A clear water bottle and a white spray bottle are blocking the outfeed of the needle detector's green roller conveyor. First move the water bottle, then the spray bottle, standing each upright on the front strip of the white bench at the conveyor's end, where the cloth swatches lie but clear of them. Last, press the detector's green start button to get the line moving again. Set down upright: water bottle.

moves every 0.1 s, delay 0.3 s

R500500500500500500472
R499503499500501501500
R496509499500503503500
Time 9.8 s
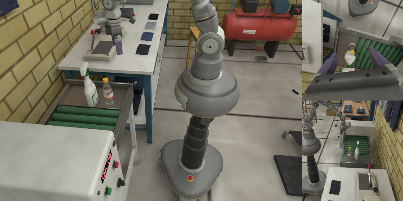C542 R456631492500600500531500405094e524526474

R490521497500508507500
R483533496499512511500
R478543495499516514500
R475549495499518516500
R474550495499520517500
R474551495499520518500
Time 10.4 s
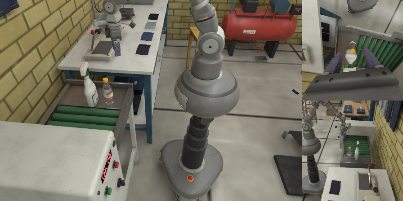C542 R452638491493600500522502403066e520528475

R475550496499520518500
R475550497499519517500
R478543499499516515500
R482533500500513512500
R489521501500508508500
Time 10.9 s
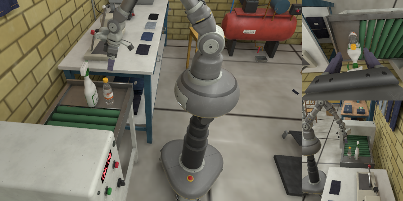C542 R441660489469595504493502400066e508536476

hold
R498504500500502502500
hold
hold
hold
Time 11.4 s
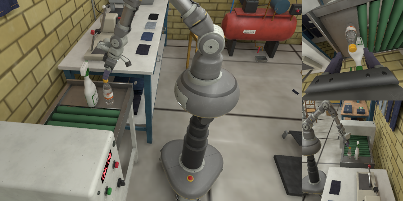C542 R436669489459591508481500402066e501543477

R498504501
R495510501
R491521502
R487528502
R488528503
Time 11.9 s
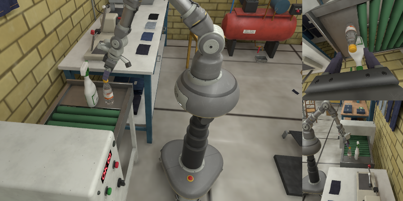C542 R435671489459591508481500402066e500544477

R490523502
R494513502
hold
hold
R500500500500500500460
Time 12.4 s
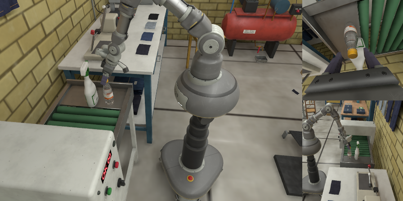C542 R431680490459591508481500402066e494552479

R501500500500500500460
R501500500500500500460
hold
hold
R500499500500500500469
hold
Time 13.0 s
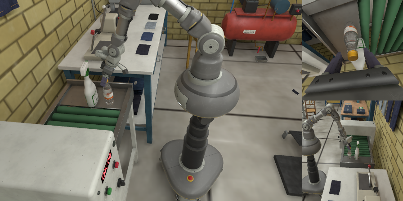C542 R431681490459591508481500402041e493552479

hold
hold
hold
hold
hold
hold
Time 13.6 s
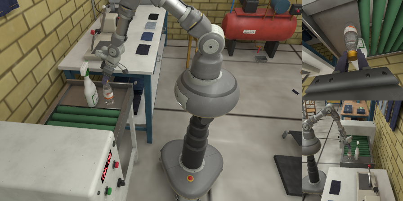C542 R431681490459591508481500402029e493552479

R500493499
R500484500
R501468501
R503453505
R507444510
R510443516
R511454517
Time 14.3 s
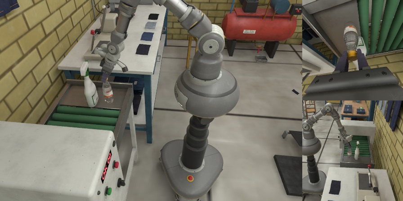C542 R431673490459591508481500402029e497547478

R509468516
R506482509
R503492505
hold
hold
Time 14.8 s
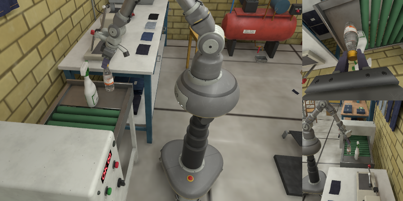C542 R434657496459591508481500402029e509536478

R500499500
hold
R502498503
R506498509500502500500
R513498521500506501500
R521499535500511501500
R529499549500514500500
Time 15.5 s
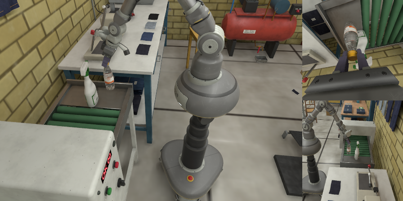C542 R435656497459591508481500402029e509536479

R535499560501517500500
R539499565501518499500
R540499567501519500500
R541499567500520500500
R541499568500520500500
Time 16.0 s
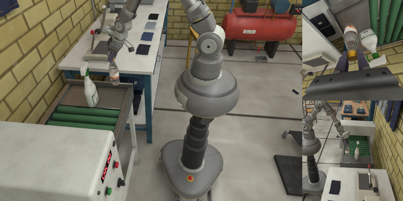C542 R444656513460591515465500406029e514534486

R541498568500520500500
R541498567501519500500
R541498567501519500500
R541499567501519500500
R541499567500520500500
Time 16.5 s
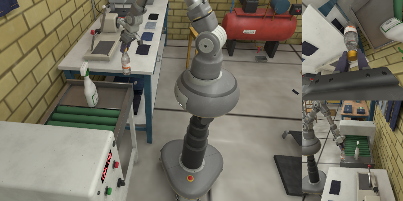C542 R460656540466591524441500419029e520534496

R541499567500520500500
R541498567501520500500
R542499566501519500500
R541500565501519500500
R539503563501519500500
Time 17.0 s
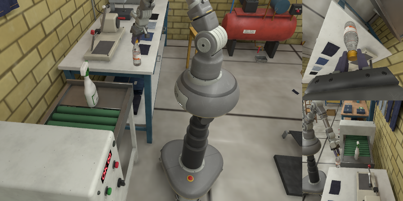C542 R478656570475591533420500440029e524537506

R532510551501518500500
R521519533501515500500
R510524514501510500500
R503522504
R500515499
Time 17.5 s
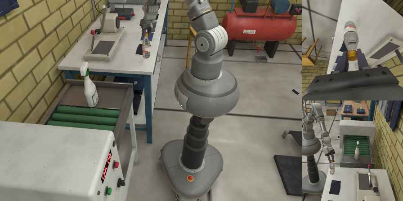C542 R492659593484591539408500462029e524544516

R500508499
hold
R500502499
hold
hold
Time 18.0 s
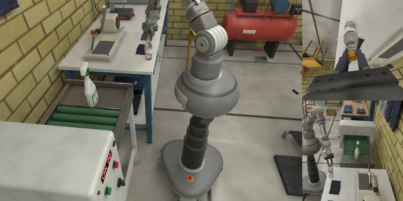C542 R493665594485590540406500466029e521548518

R500503499499500500537
hold
hold
hold
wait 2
R501497498
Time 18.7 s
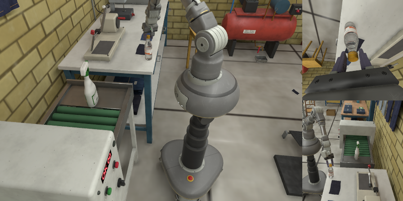C542 R493666594486591540406500466066e521548519

R501491496
R501481490
R499469481
R491465470500502500500
R479469458500503500500
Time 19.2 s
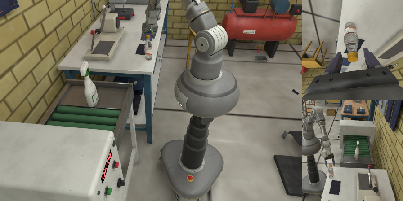C542 R493664593486591540406500466066e522547517

R467477450501505500500
R458485446501506499500
R455489445501506499500
R454491445500506500500
R454491445500506500500
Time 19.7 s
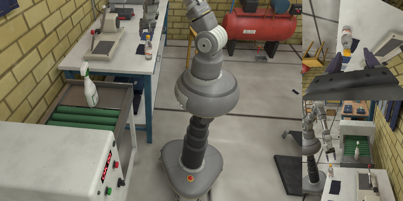C542 R487653579486590541405500469066e516539499

R455492445500506500500
R454492445501506500500
R454492445501506500500
R454492445501506500500
R454493445500505500500
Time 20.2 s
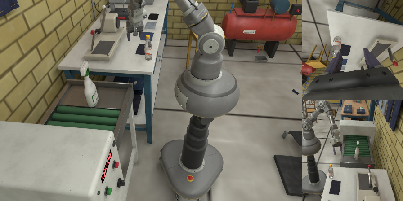C542 R469649558490590542403500477066e503540475

R454494445500505500500
R454494445500505500500
R454494445501506500500
R454495445501506500500
R454496445501506500500
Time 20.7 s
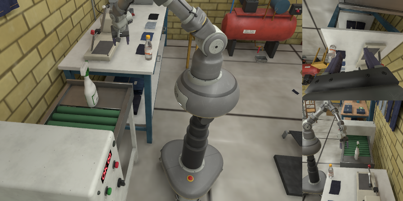C542 R450646536493590543401500485066e497547453

R454497445500505500500
R454497445500505500500
R454498445500505500500
R454499445500506500500e487534479
R454500446500506500500
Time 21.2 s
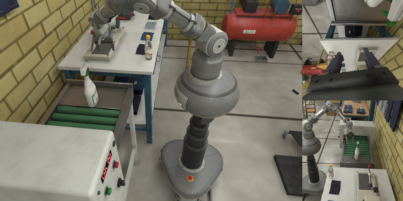C542 R431645514497589545400500493066e492557438

R456502448500506500500
R459504453500505500500
R468508465500504501500
R479513481500503501500
R490513494500502501500
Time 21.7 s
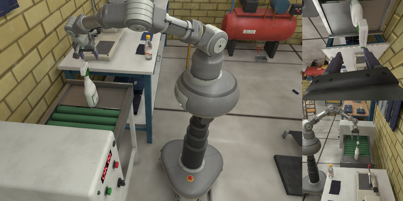C542 R412644490502589546400501503066e486571432

R497509501
hold
R500501501
hold
hold
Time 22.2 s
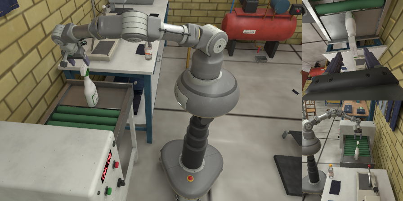C542 R406648485503589546400500506066e483578433

R500503503
R500507506
R500516511
R500523515499501500500
R500528517
R500529518
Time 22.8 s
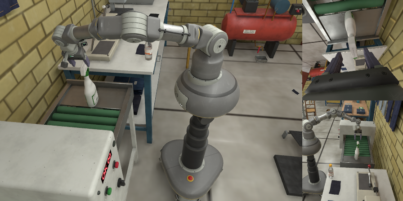C542 R406651487503589546400500506066e483579434

R500525514500500500500
R500518510
hold
R501504503
hold
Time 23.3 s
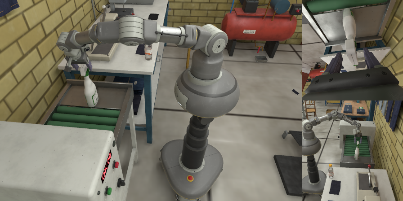C542 R406661493503589545400500507066e480584438

R501500500500500500460
R500499500500500500460
R500499500500500500460
R500499500500500500461
hold
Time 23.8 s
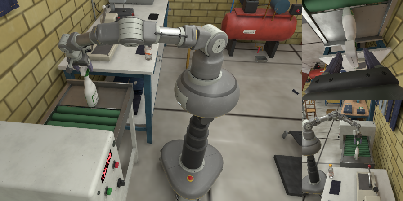C542 R406662494503589545400500506056e480585438

hold
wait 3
R500493500
R501485500
R501467502
R503450505
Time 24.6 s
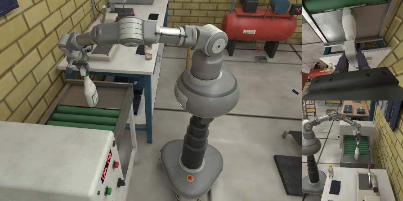C542 R406662494503589545400500506028e480585438

R507439510
R511439515
R512451516
R510465514e508481501
R506481509
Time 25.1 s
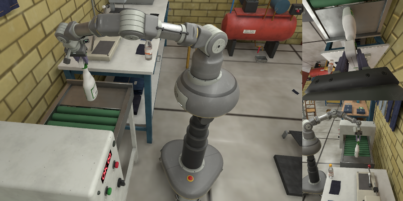C542 R408643497504589545400501506028e482575439

hold
hold
hold
hold
hold
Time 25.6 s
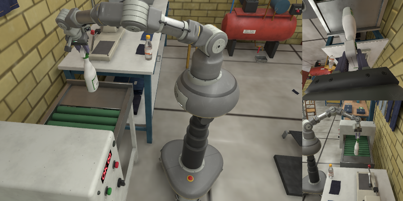C542 R410637500503589545400500506028e484570440

hold
R502496500
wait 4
R504497504500499500500
R508497510500497500500
R516497523500493500500
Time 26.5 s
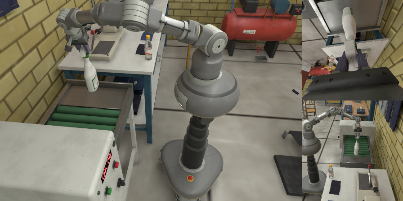C542 R410637500503589545400500506028e485570440

R523497535501490500500
R530496547500487500500
R534496554500485499500
R537497558500484499500
R537497558500484499500
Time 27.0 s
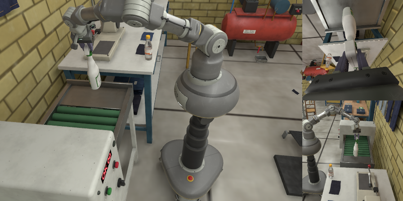C542 R416637510498589546400499497028e487564441

R538497558500484500500
R538497558499484499500
R538496559500484500500
R538496559500484500500
R537496558500484500500
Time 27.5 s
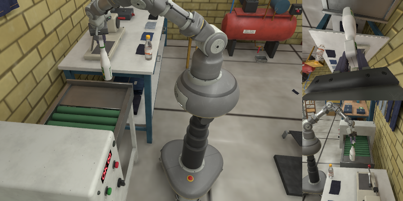C542 R430638533488589544403500474028e493551454

R538496558500484500500
R538497558500483499500
R538496558500483500500
R538496557500483500500
R538496558500484500500
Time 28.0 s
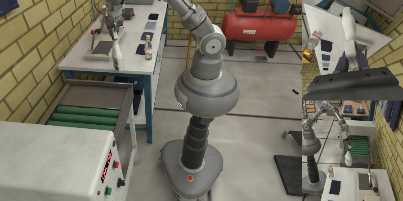C542 R446638559478589540413500451028e502542476

R538496558500484501500
R538497557500484500500
R535502553501483501500
R531508547501484500500
R521516531501487500500
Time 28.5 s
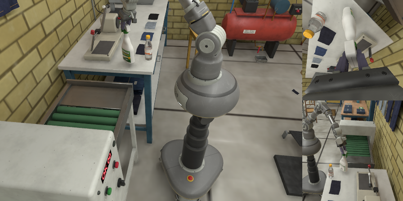C542 R459638580470589534425500434028e516539501

R511520516500491500500
R504519504
R501515499
R502508498499499500500
R501503499
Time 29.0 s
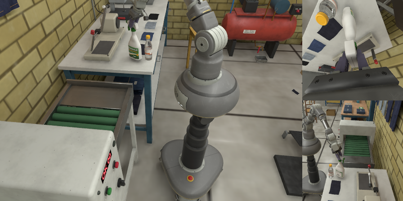C542 R467645593464589529437501422028e524544516

hold
hold
hold
R500503499500500500538
hold
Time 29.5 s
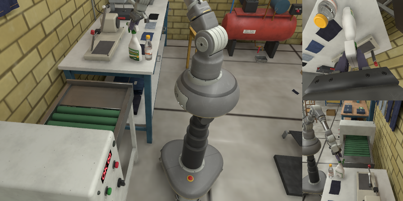C542 R467646593464589529438500422028e524545517

hold
hold
hold
hold
hold
hold
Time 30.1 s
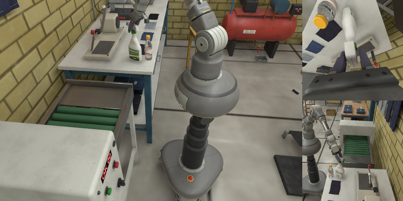C542 R467647593465589529438500422062e524545517

R501496499
R503491497
R508480492
R513467486
R515459474500498500500
R513458459499496499500
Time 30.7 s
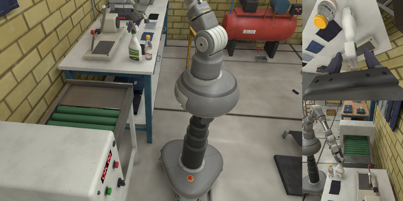C542 R468646592464589529437500422066e525544516

R509464444499494499500
R505471435499492499500
R502476430499492499500
R501480428499491499500
R499483427499491499500
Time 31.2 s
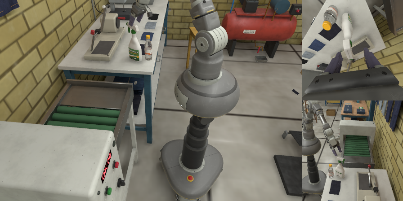C542 R472631579463589527441500419066e533530502

R498486426499491498500
R496489425499491498500
R495493425499491498500
R494497424499491499500
R493500425499491499500
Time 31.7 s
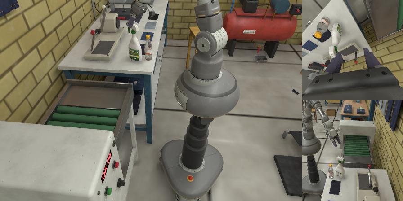C542 R472623550461589523451501413066e542521484

R492502425499491499500
R491504425499491499500
R491506425499491499460
R492507425499491499460
R493509425499491499460
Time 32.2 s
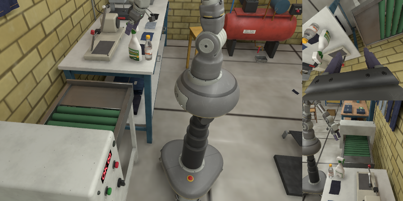C542 R469623518460590517462501407066e549518472

R494509425499491499500
R494511426499491499500
R494512426499491499460
R495513426499491499467
R496514426499491499500
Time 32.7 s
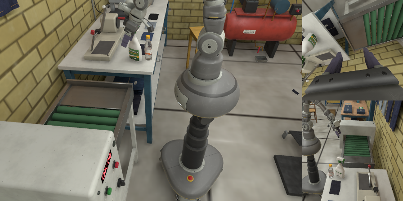C542 R466626491460591513473501404044e552517467

R498514426498492500500
R500515426498492502500
R503515426499493505500
R505516427499493507500
R507516427499494509500
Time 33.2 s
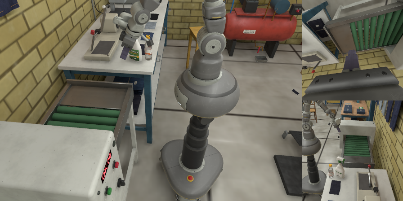C542 R464631462459591507484501401000e547518462

R508517428498494510500
R510517428498494511500
R512517428498494511500
R513516428499494511500
R513516428499494511500
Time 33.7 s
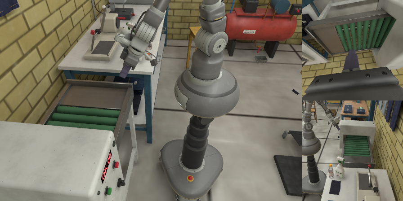C542 R466637433450586503493499400000e543520450

R514517429499494511500
R515518429498494511500
R516518430498494511500
R516518430498494511500
R515518430499494511500
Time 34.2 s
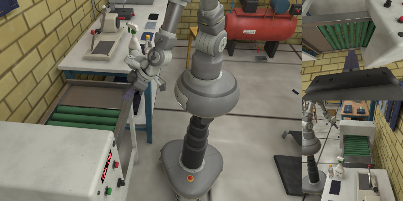C542 R472645402436577497502498400000e537526433

R513519430499494511500
R510519429499494511500
R508519429499494510500
R505519429499494510500
R503519430499494511500
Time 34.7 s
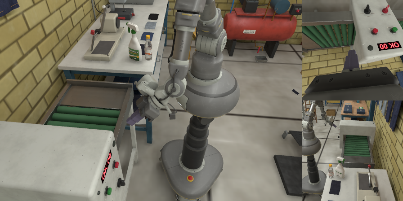C542 R477652377427567492510498400000e533537414

R501518432499494511500
R501517435499494510500
R500514445499495508500
R500511459499496506500
R499506475500497504500
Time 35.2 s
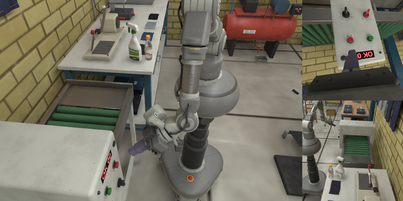C542 R479660348419556485517499402000e534554396

hold
R499500496
hold
hold
hold
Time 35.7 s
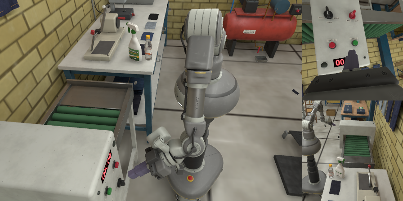C542 R479663335416550482522500402000e535562390

hold
hold
R499500501
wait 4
R498503498
R495509494
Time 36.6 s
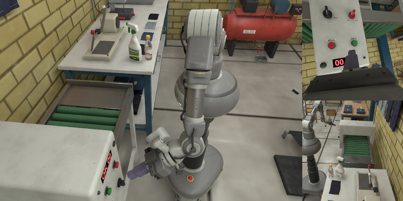C542 R479664335416550481522500402000e535562390

R489520488
R483530483
R477536480499500501500
R473536480
R473526486
R475514494
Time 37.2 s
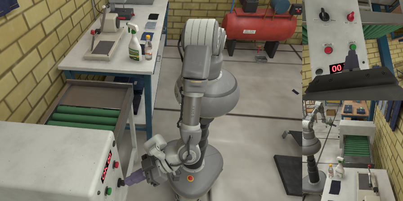C542 R474672330415550482522501402000e532571386

R478504500
R481501502
R483499502
R486499501
R489499501
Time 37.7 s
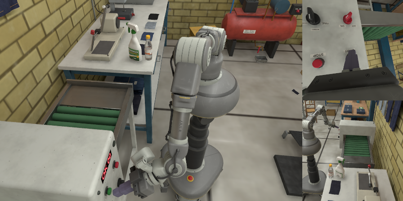C542 R464678327415549481522500402000e528580385

hold
hold
hold
hold
hold
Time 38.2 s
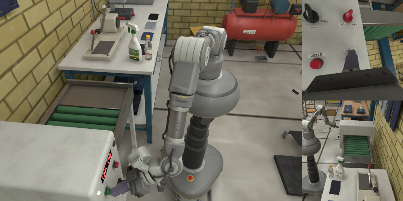C542 R463678327416550481522500402000e527580385

hold
hold
hold
hold
R495499500
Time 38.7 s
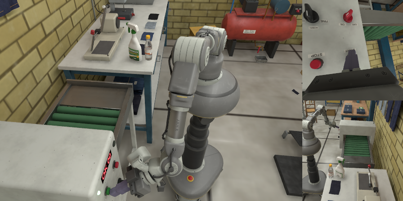C542 R463678327416550481522500402000e527580385

R501499499
R513498499
R527496499500500500540
R541488503500500500540
R549481508500500500540
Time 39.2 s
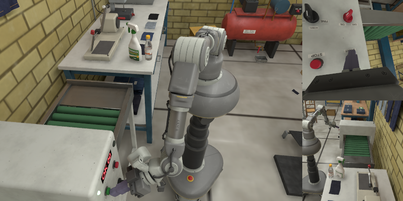C542 R464678327415550481522500402000e527580385

R549476511500500500540
R543476512500500500540
R532480510500500500540
R521487508500501500540
R511492505500501500534
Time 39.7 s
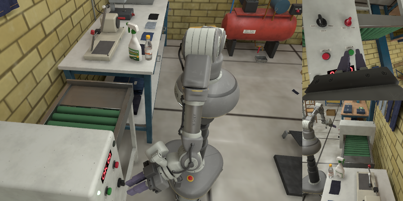C542 R481672330415550480522499403040e535570385

hold
hold
hold
hold
hold
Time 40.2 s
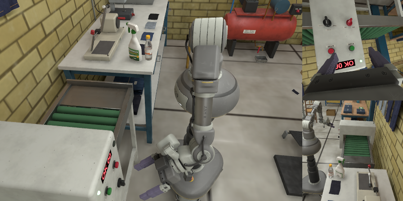C542 R486668332415550481522499402094e538566386

hold
hold
hold
hold
hold
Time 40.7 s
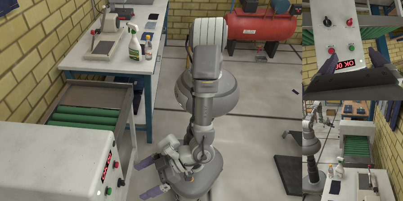C542 R486668332415550481521499402094e538566386

hold
hold
hold
hold
hold
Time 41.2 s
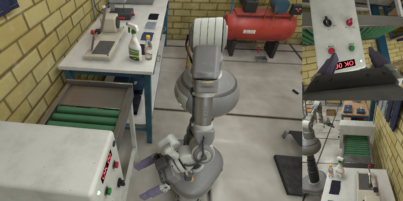C542 R486668332415550481521499402094e538566386

hold
hold
hold
hold
hold
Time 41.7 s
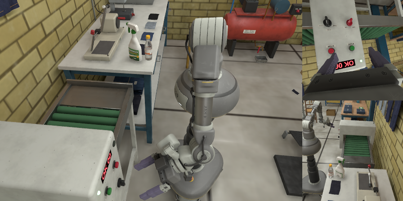C542 R486668332415550481521499402094e538566386

hold
hold
hold
hold
hold
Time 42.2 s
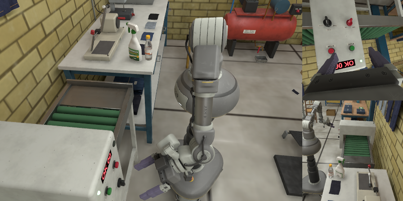C542 R486668332415550481521499402094e538566386

hold
hold
hold
hold
hold
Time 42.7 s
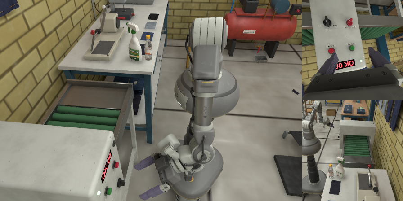C542 R486668332415550481521499402094e538566386

hold
hold
hold
hold
hold
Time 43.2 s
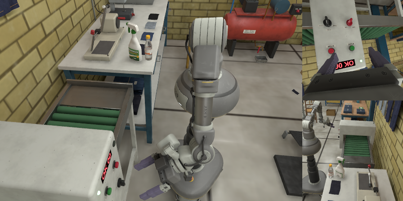C542 R486668332415550481521499402094e538566386

done
